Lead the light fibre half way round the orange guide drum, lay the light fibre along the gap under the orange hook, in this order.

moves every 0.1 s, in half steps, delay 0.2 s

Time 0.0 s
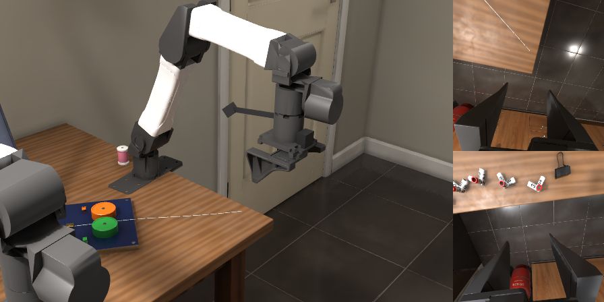C526 R436638379499600501558499582075 L520639500499600500557501582075

hold
L490500498500512500500
L474502493498530501500
L453504490498554501500
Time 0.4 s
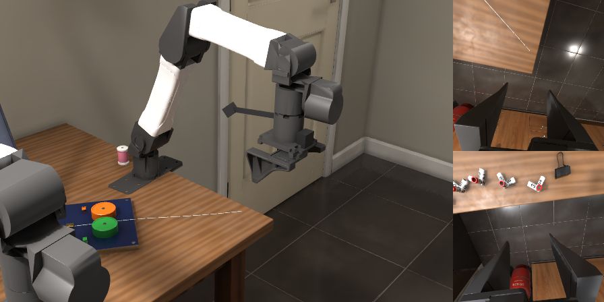C526 R436638379499600501558499582075 L520639500499600500559501581075

L431504487496578500500
L422504487495594498500
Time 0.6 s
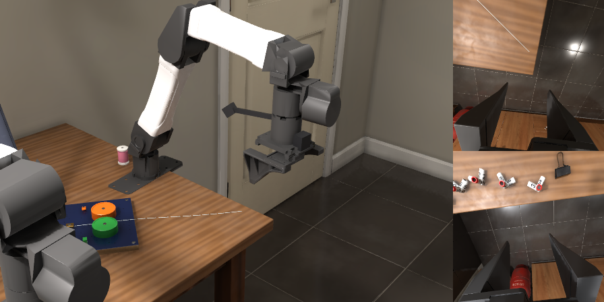C526 R436638379499600501558499582075 L516640499498600500572501569075

L420508492495600498500
L424512495496602500500
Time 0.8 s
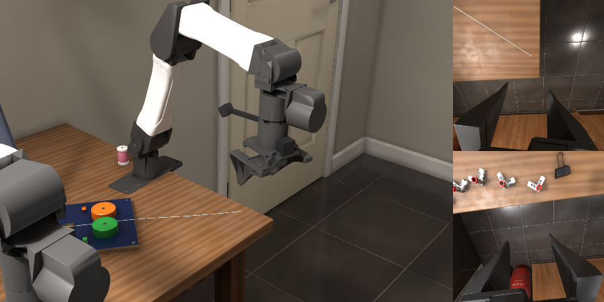C526 R436638379499600501558499582075 L511640498498600500585502552075

L426518498496604500500
L426520498496604500500
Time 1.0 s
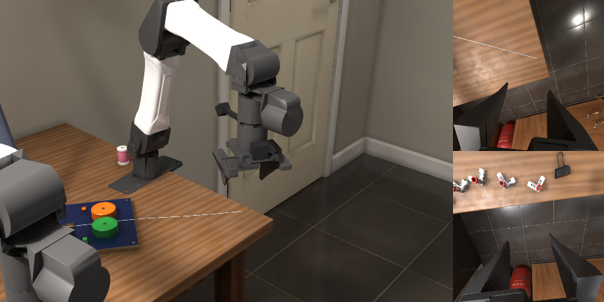C526 R436638379499600501558499582075 L503642497498600499598502517075

L428522499496602500500
L429522501496602500500
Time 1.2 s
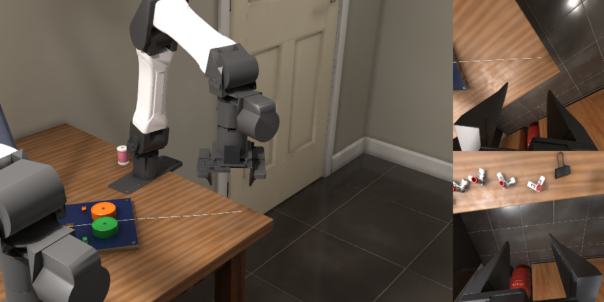C526 R436638379499600501558499582075 L498643497498600499600502494075

L430526503496602500500
L429528505496604500500
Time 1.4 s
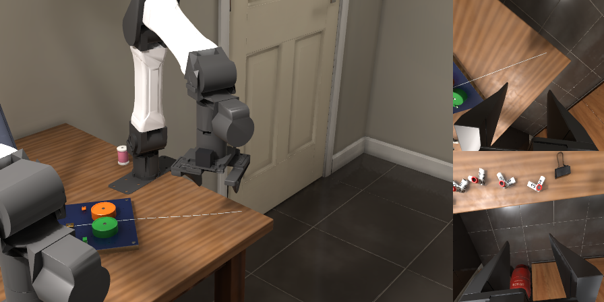C526 R436638379499600501558499582075 L492645497497600499593502465075

L433530508496602500500
L438530510496596500500
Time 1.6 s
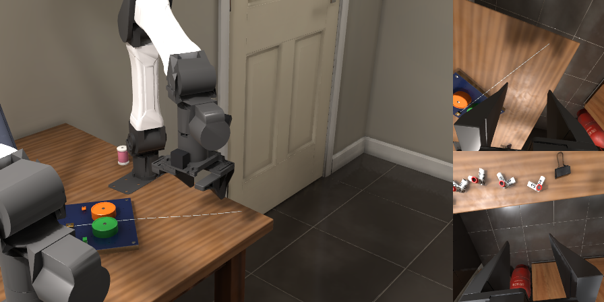C526 R436638379499600501558499582075 L485648497497600499574502433075

L445530511496584500500
L455526508496568502500
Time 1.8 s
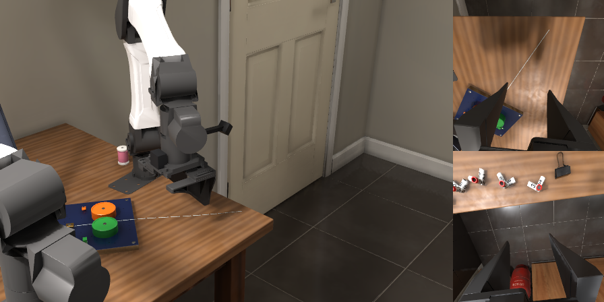C526 R436638379499600501558499582075 L481650498497600499557501418075

L465520506496552502500
L478514504498534501500
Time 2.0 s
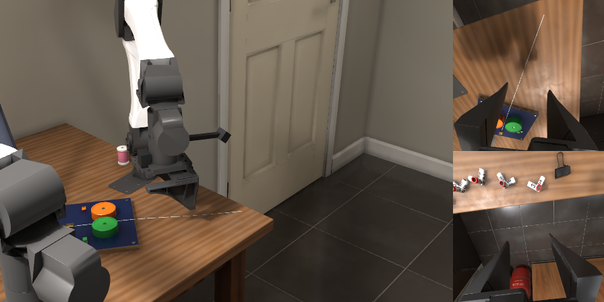C526 R436638379499600501558499582075 L477652499496600499539501408075

L486508503498520501500
hold
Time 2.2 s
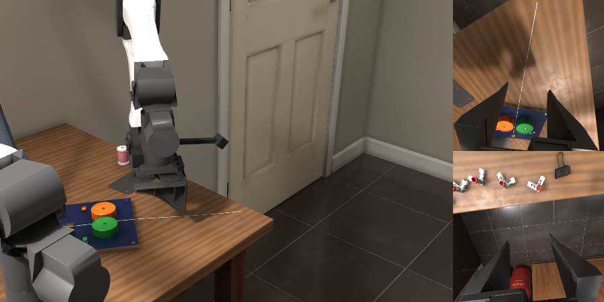C526 R436638379499600501558499582075 L475654499496600499526500404075

hold
L496502502497502499470
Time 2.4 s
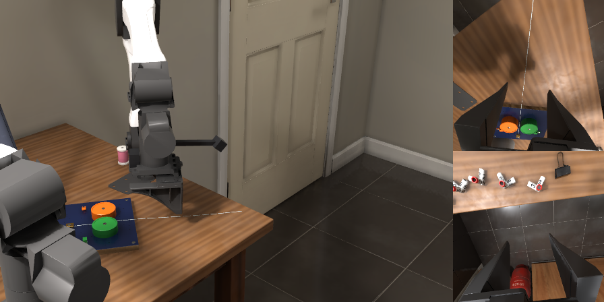C526 R436638379499600501558499582075 L474654499496600499525500403075

L499508507499498494500
L502518513502492486470
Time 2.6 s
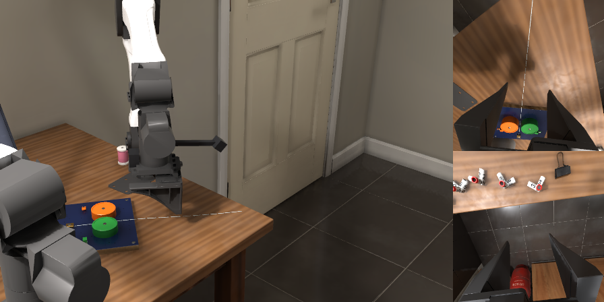C526 R436638379499600501558499582075 L474654499496600499524500403052

L502532517505490482500
L500544518506490481489
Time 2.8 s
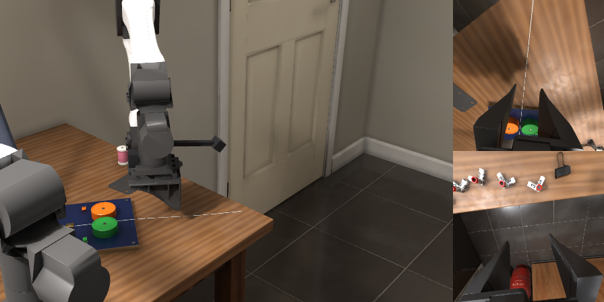C526 R436638379499600501558499582075 L474655500499600500526500403033

L501546515
L501542511505496493495
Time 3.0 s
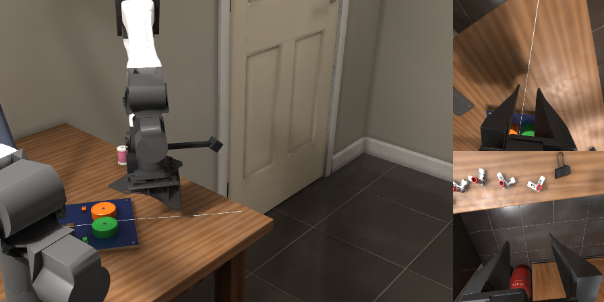C526 R436638379499600501558499582075 L474658501504600501529499404022

L501532506
L499526503
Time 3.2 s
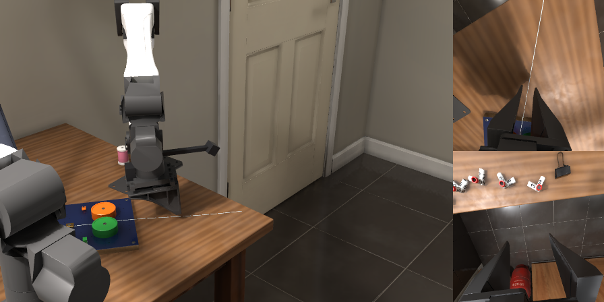C526 R436638379499600501558499582075 L475662502507600502530500405017

L499518503
L500512504
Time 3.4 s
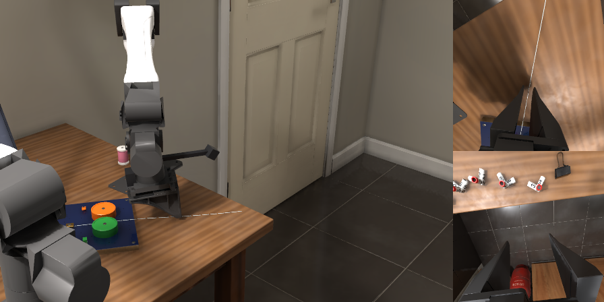C526 R436638379499600501558499582075 L474664502507600502530500405017

L500508504
hold
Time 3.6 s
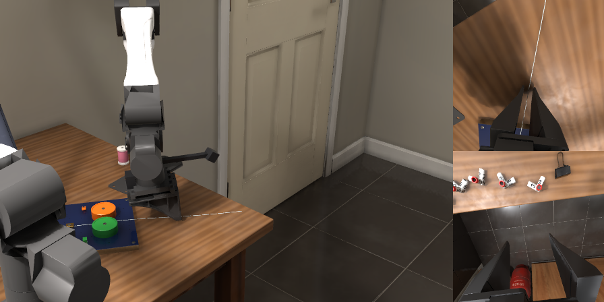C526 R436638379499600501558499582075 L474664502507600502530500405017

hold
L500504504502498499482
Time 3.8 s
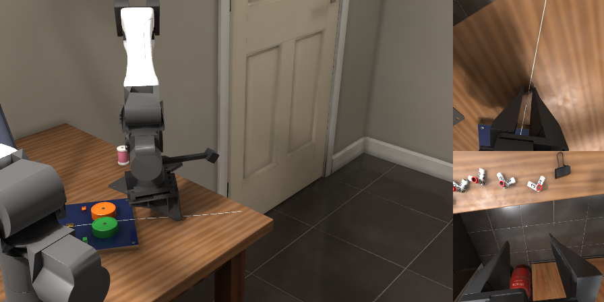C526 R436638379499600501558499582075 L474665502507600502530500405017

hold
hold
hold
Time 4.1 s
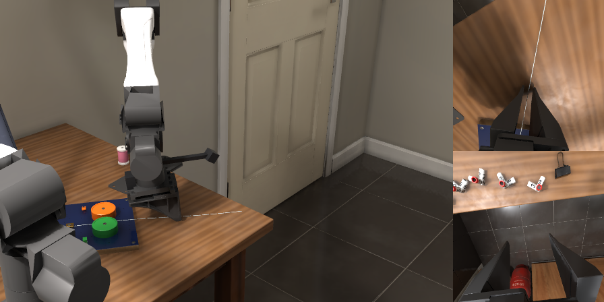C526 R436638379499600501558499582075 L474665502507600502531500405000

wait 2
L498494505502486495500
L495484509504472489500
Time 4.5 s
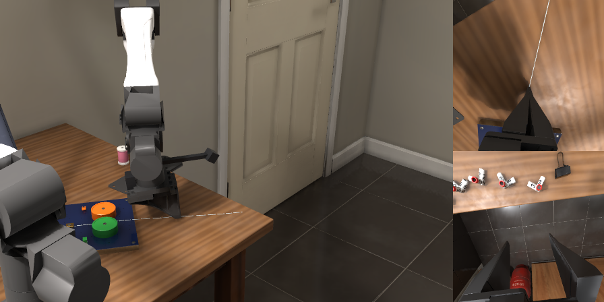C526 R436638379499600501558499582075 L474665502507600502531500405000

L491476513506450486500
L486474513506434486500
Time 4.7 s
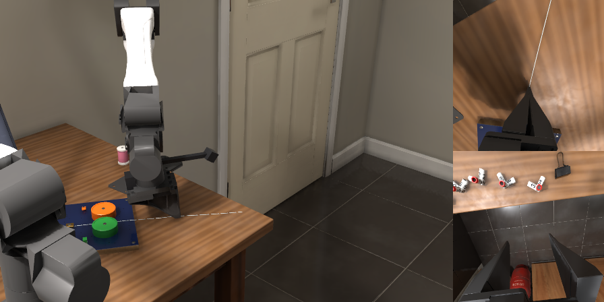C526 R436638379499600501558499582075 L474663503509599505540501408000

L477478511506424490500
L469486510506420495500
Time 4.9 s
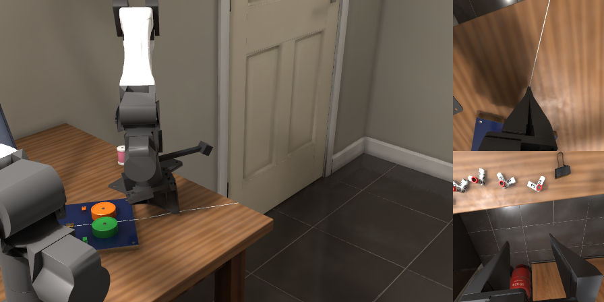C526 R436638379499600501558499582075 L473662504511599508553501415000

L469490509505416497500
L469492504504414498500
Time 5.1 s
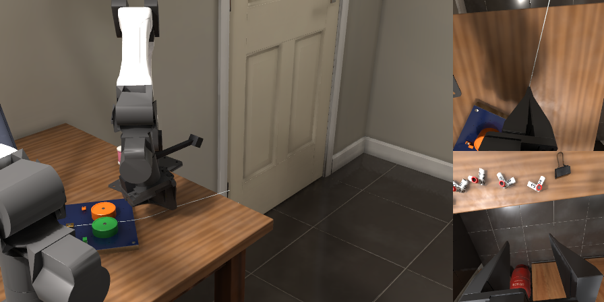C526 R436638379499600501558499582075 L471660506511599512571501430000

L466492499502414499500
L466492494503414501500
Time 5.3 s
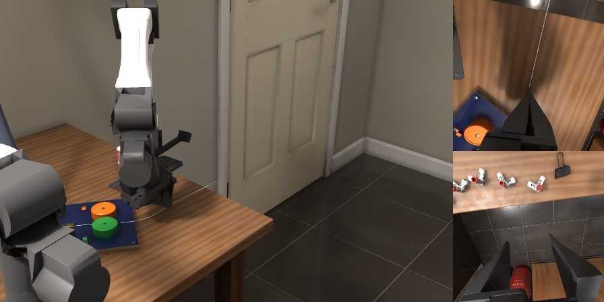C526 R436638379499600501558499582075 L467660507507598517589501455000

L463494493503414501500
L461494492503414501500
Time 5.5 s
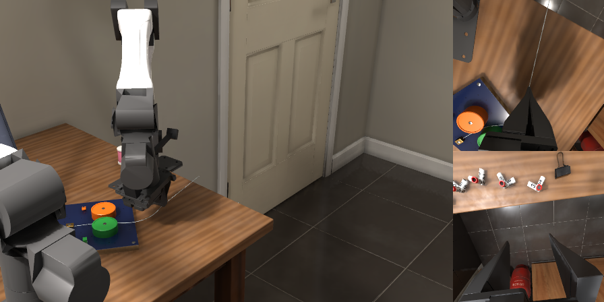C526 R436638379499600501558499582075 L465659506504598518596501473000

L459496498503416501500
L459496502503416501500
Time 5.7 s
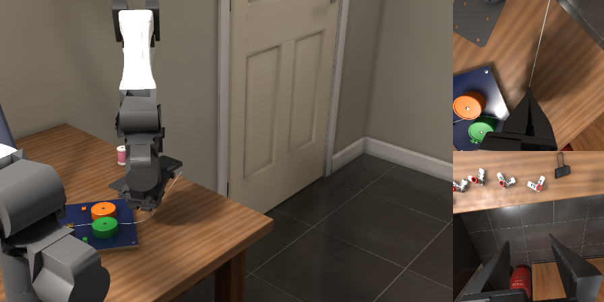C526 R436638379499600501558499582075 L461659506498598519600501504000

L460498500502416499500
L462500499499416498500
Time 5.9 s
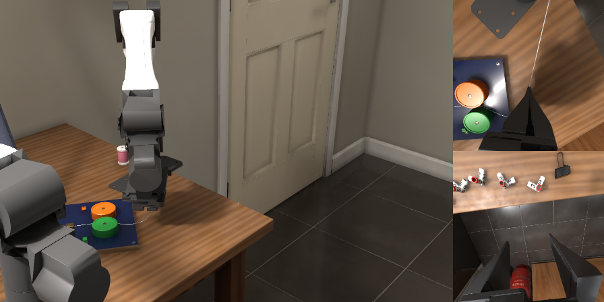C526 R436638379499600501558499582075 L458659506495598519598501522000

L463498502501418497500
L464496504503418496500
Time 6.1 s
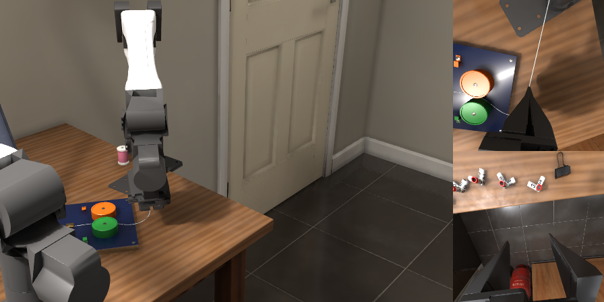C526 R436638379499600501558499582075 L455659506491598518589500545000

L466498503504416494500
L467500505504416494500
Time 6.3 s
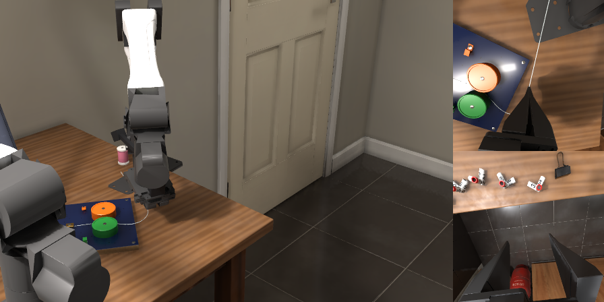C526 R436638379499600501558499582075 L452658506488598516572497570000

L470500506506416495500
L472500507508416494500
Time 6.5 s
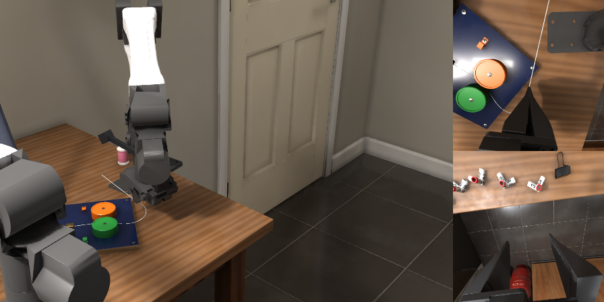C526 R436638379499600501558499582075 L449658507486598515558495582000

L476500505513418494500
L478500504515418495500
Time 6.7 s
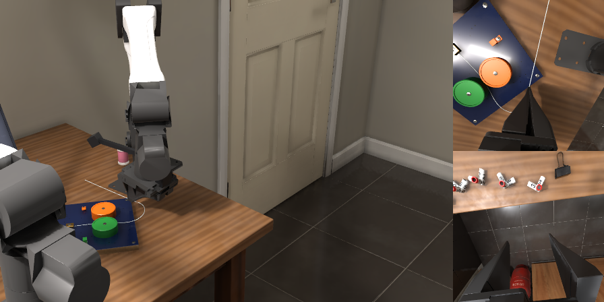C526 R436638379499600501558499582075 L446658508484598514530491595000

L480500505516418497500
L479500508519418498500
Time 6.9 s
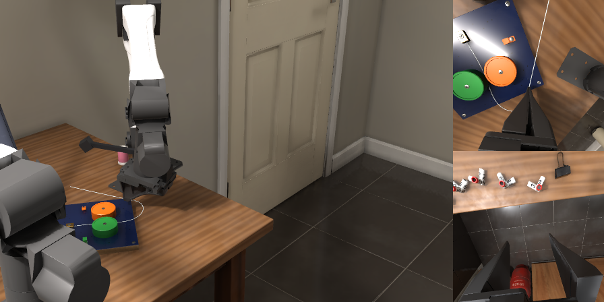C526 R436638379499600501558499582075 L445658508483597515513487598000

L478500510524420499500
L476500510528422502500
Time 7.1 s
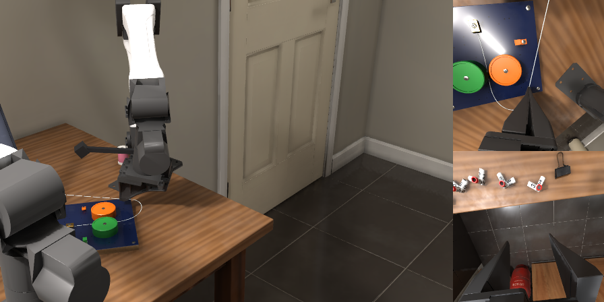C526 R436638379499600501558499582075 L443658508480597516483481597000

L479500503529432504500
L484498499528444507500
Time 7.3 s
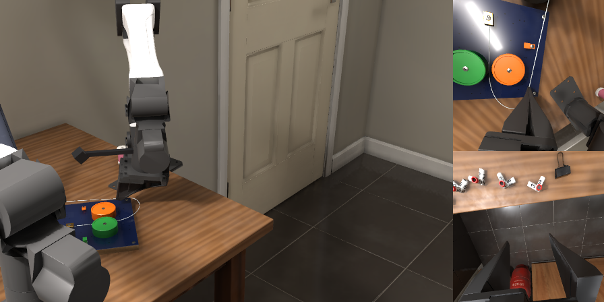C526 R436638379499600501558499582075 L442658509476596518467475591000

L488500499526458507500
L492500502524472508500
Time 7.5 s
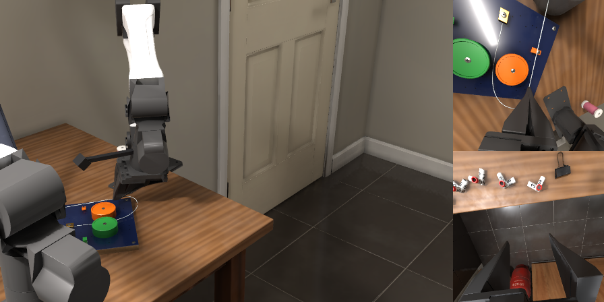C526 R436638379499600501558499582075 L441658508472594520452468582000

L495500498516482506500
hold
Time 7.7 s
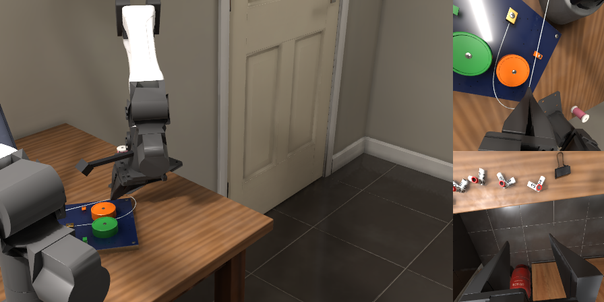C526 R436638379499600501558499582075 L439659509467591525446461574000

L500496496504494503500
hold
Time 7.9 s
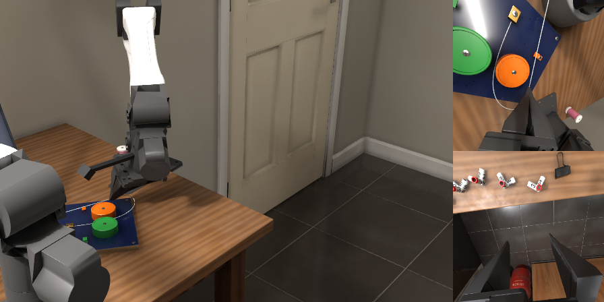C526 R436638379499600501558499582075 L439659509466590526444458571000

hold
hold
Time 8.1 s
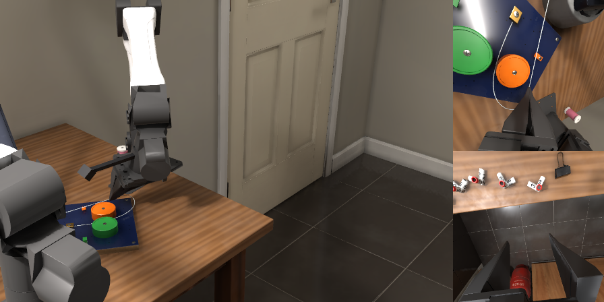C526 R436638379499600501558499582075 L439659509465590526444458571000

L505500497504498500500
L512502497511498499500
L514504497519498498500
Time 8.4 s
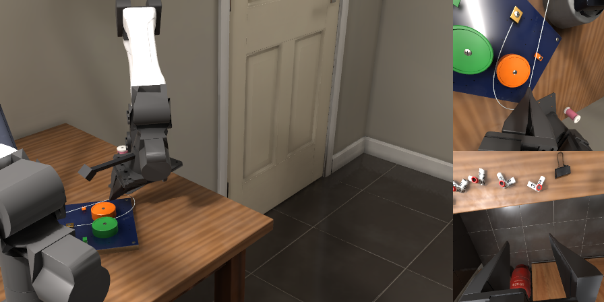C526 R436638379499600501558499582075 L439659509465590527443457571000

L514506497523498498500
L511506499523498498500
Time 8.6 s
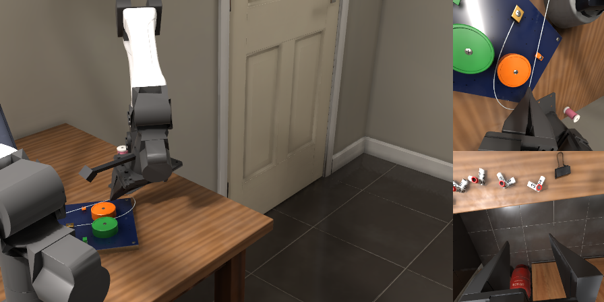C526 R436638379499600501558499582075 L440659509465589529443455569000

L505506502521498498500
L503504501515500499500
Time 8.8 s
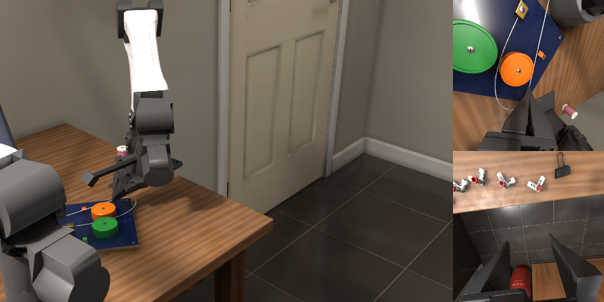C526 R436638379499600501558499582075 L441660509466587535443451566000

L503502501511500499500
hold
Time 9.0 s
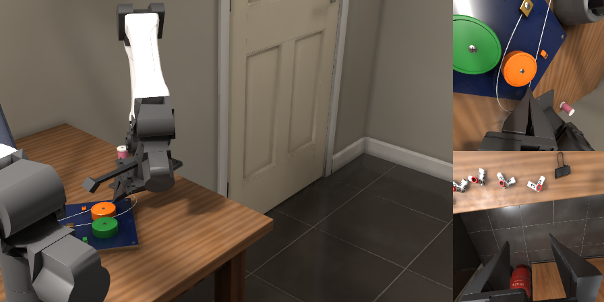C526 R436638379499600501558499582075 L441660509465585540443447563000

hold
L503504501503502496500
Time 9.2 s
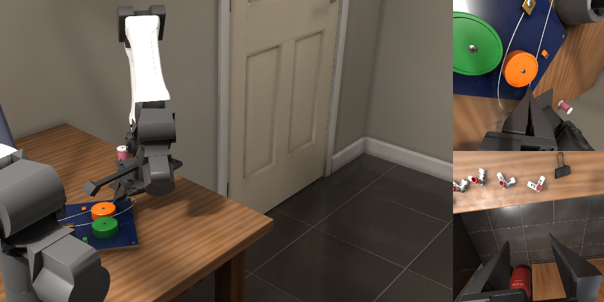C526 R436638379499600501558499582075 L441660509465584542443446562000

L504508503501506493500
L502508508499514494500
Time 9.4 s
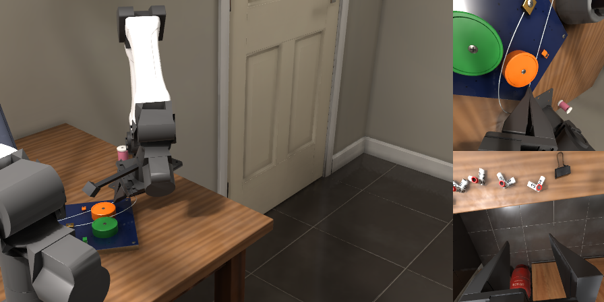C526 R436638379499600501558499582075 L441660509466584542443446562000

L500508513497520495500
L499506516496520495500
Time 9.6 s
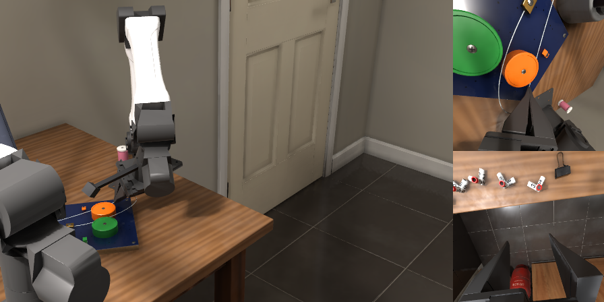C526 R436638379499600501558499582075 L441661509467584543443446563000

L500504513496518497500
L500500509496512497500
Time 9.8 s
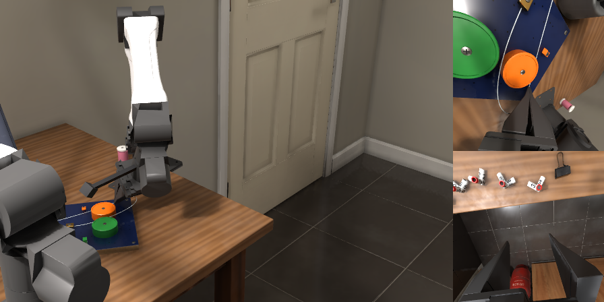C526 R436638379499600501558499582075 L441661510471585544446447566000

L500500509
L500502509499506498500
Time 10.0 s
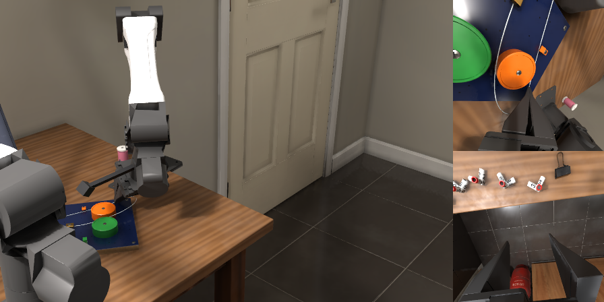C526 R436638379499600501558499582075 L441661511473586544449448569000

hold
hold
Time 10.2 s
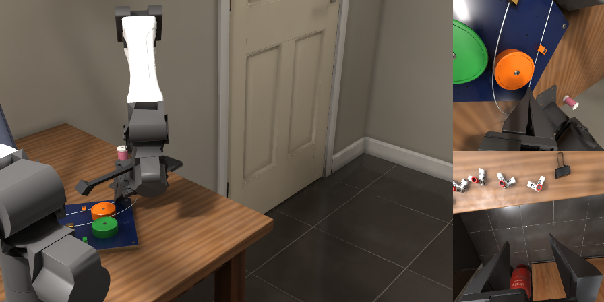C526 R436638379499600501558499582075 L441661511474586544449449570000

L492498506492508502500
L485494505488512503500
L478492504484514503500
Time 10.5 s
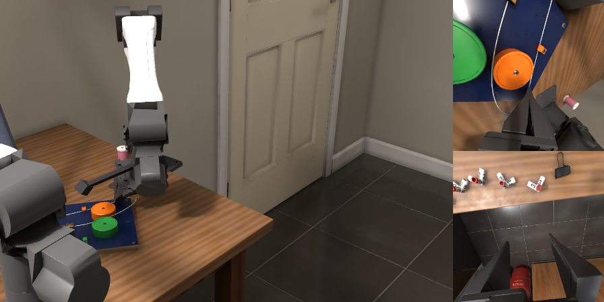C526 R436638379499600501558499582075 L441661511474586544450449570000

L474494501482514500500
L471496501484514499500
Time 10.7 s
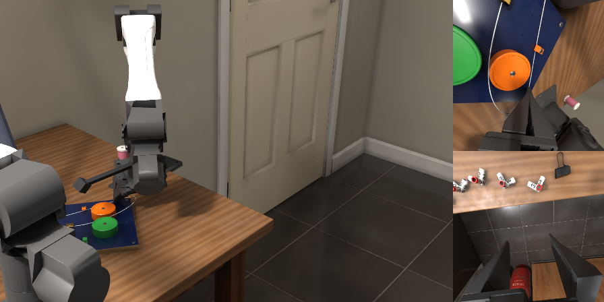C526 R436638379499600501558499582075 L440661512475587542453451573000

L473496500486512498500
L477498498490510498500
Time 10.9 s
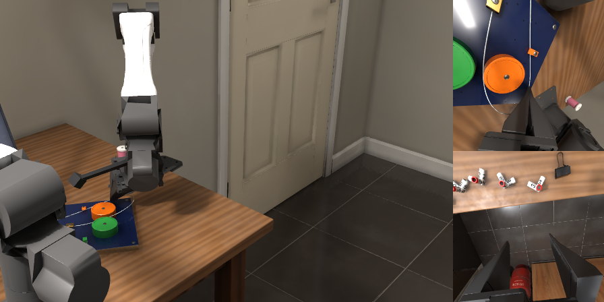C526 R436638379499600501558499582075 L437660512477590538456456578000

L479498499492508497500
L484500499
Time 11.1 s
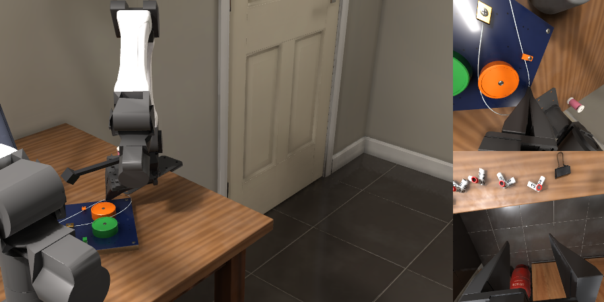C526 R436638379499600501558499582075 L435660512479591536458458580000

L490500498496502500500
L495500498
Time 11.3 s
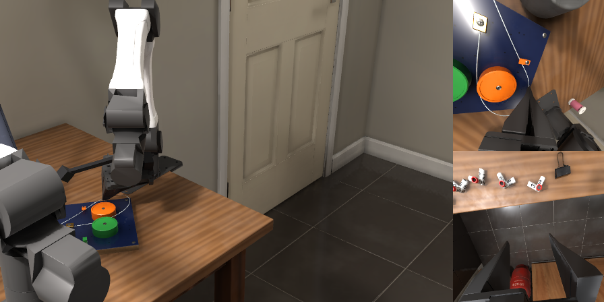C526 R436638379499600501558499582075 L434660512481592535460460582000

hold
hold
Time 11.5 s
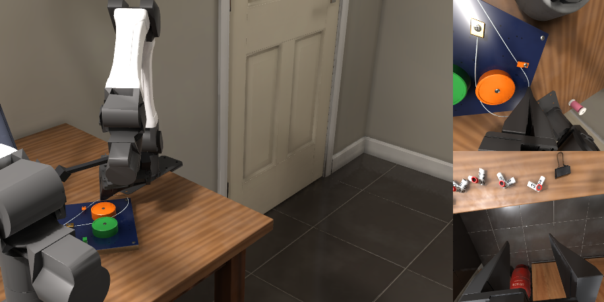C526 R436638379499600501558499582075 L433660511481592535460460583000

L497498490495500498500
L498496483492502497500
L497494479491502495500
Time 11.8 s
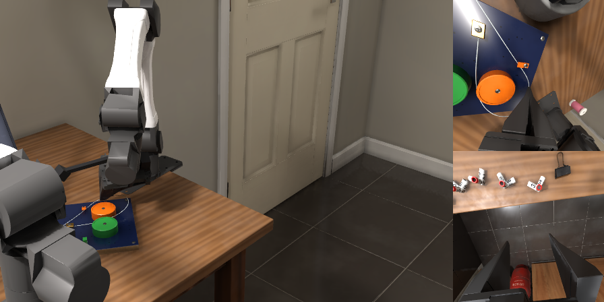C526 R436638379499600501558499582075 L433660511481592534460461583000

L498494479491502495500
L498494481
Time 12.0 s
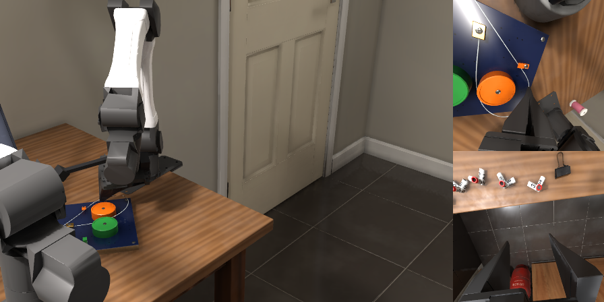C526 R436638379499600501558499582075 L433660511482592534461462584000

L498496483
hold
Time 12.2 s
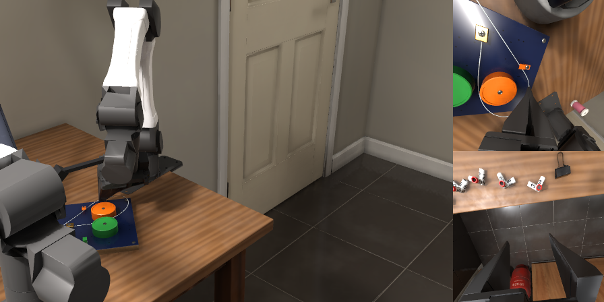C526 R436638379499600501558499582075 L433660510483593532461464584000

hold
hold
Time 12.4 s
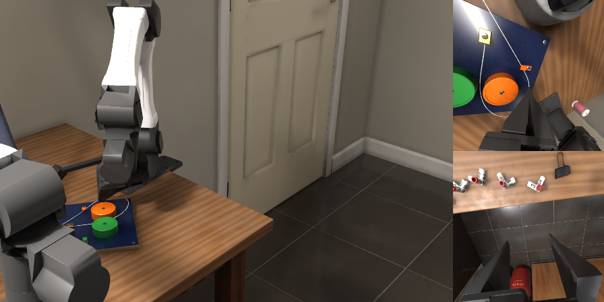C526 R436638379499600501558499582075 L433659509483593532461464585000

L500498491497500499513
hold
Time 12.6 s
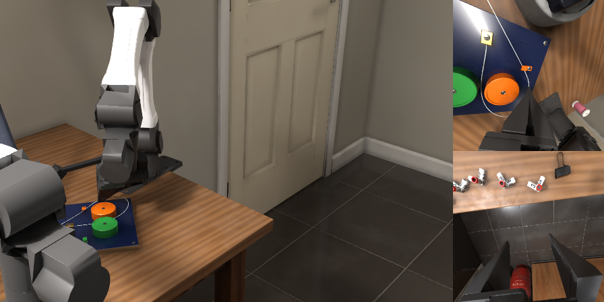C526 R436638379499600501558499582075 L433659509483593532461464585000

hold
hold
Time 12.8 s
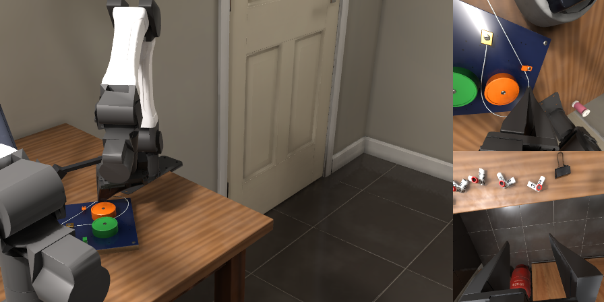C526 R436638379499600501558499582075 L433659509483593531461464585013

L499498494
L501490497
L500480500497502499500
L501460502497504499500
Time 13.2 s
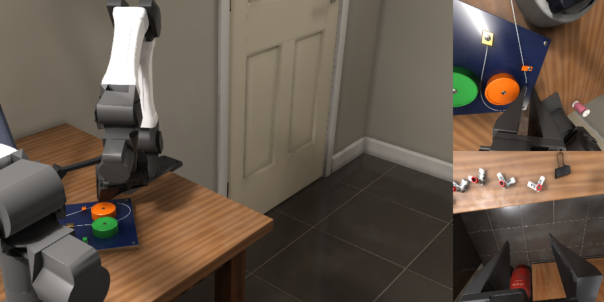C526 R436638379499600501558499582075 L433659509483593531461464585013

L502442499493508499540
L506426490485512501540
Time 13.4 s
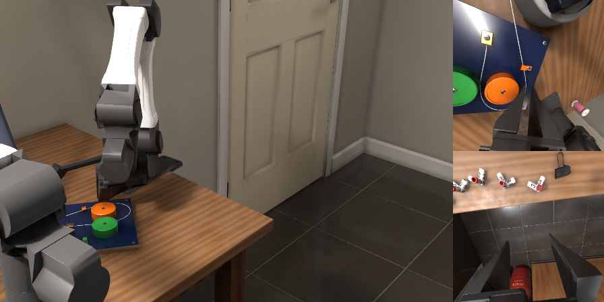C526 R436638379499600501558499582075 L433658509483593532461464585013

L514422484478516504540
L515434481476516505530
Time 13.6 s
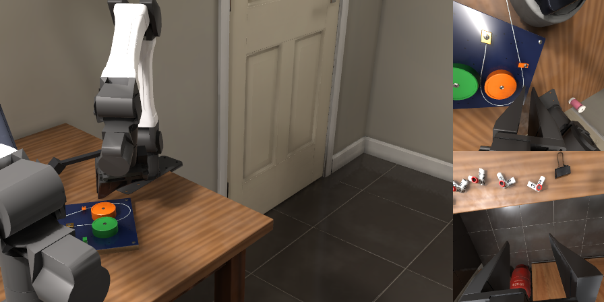C526 R436638379499600501558499582075 L433653509484594530462466586033

L514450484478514504500
L508468489484510503500
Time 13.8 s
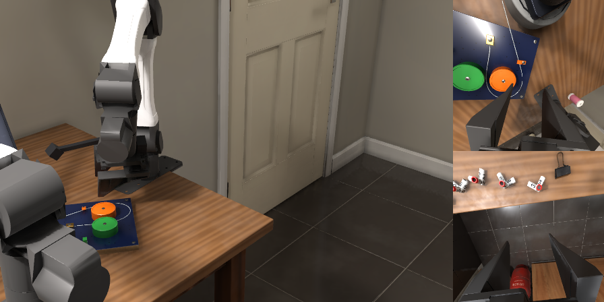C526 R436638379499600501558499582075 L434645507484596524468472591075

L505478491
L504486494494504501500
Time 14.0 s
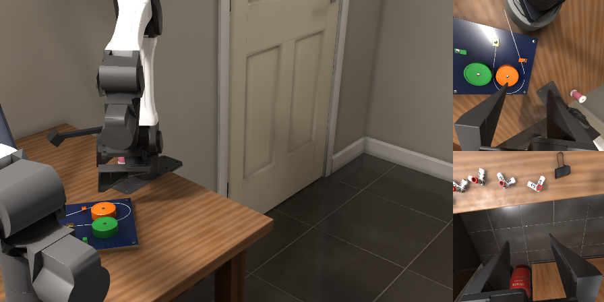C526 R436638379499600501558499582075 L435643506483597520472476593075

hold
hold
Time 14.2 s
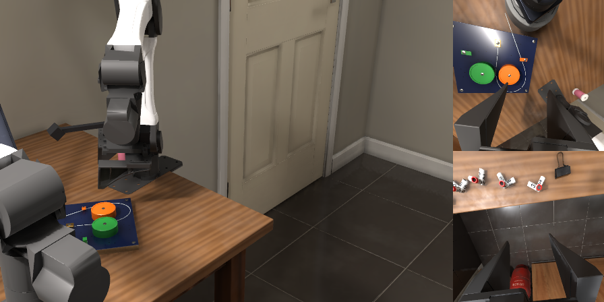C526 R436638379499600501558499582075 L435642506483597519473477593075

hold
hold
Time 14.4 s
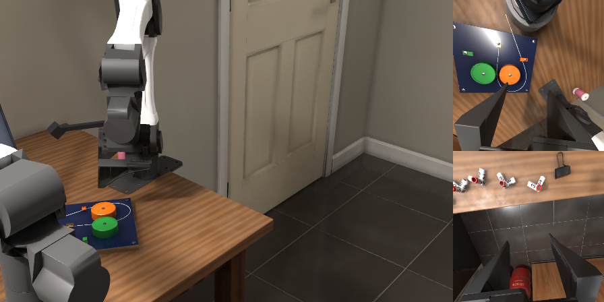C526 R436638379499600501558499582075 L435642506483597519473477594075

hold
hold
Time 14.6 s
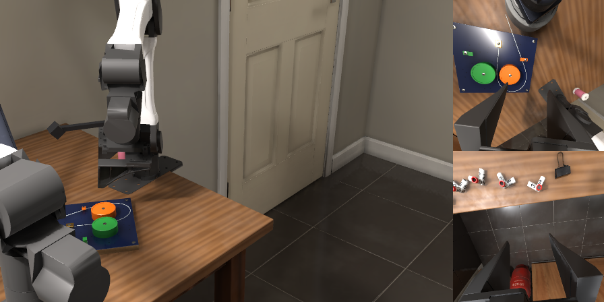C526 R436638379499600501558499582075 L435642506483597519473477594075

hold
hold
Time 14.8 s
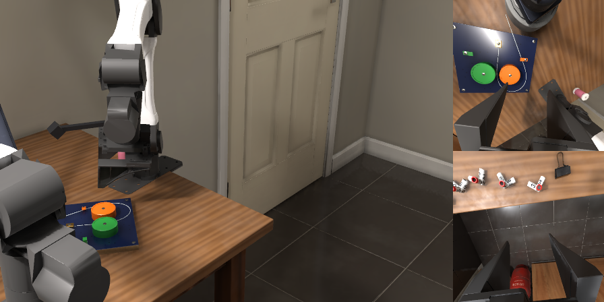C526 R436638379499600501558499582075 L435642506483597519473477594075

hold
hold
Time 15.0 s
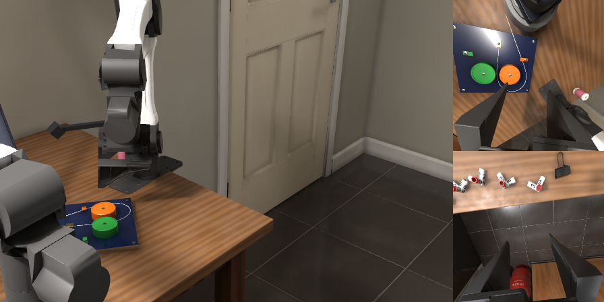C526 R436638379499600501558499582075 L435642506483597519473477594075

done
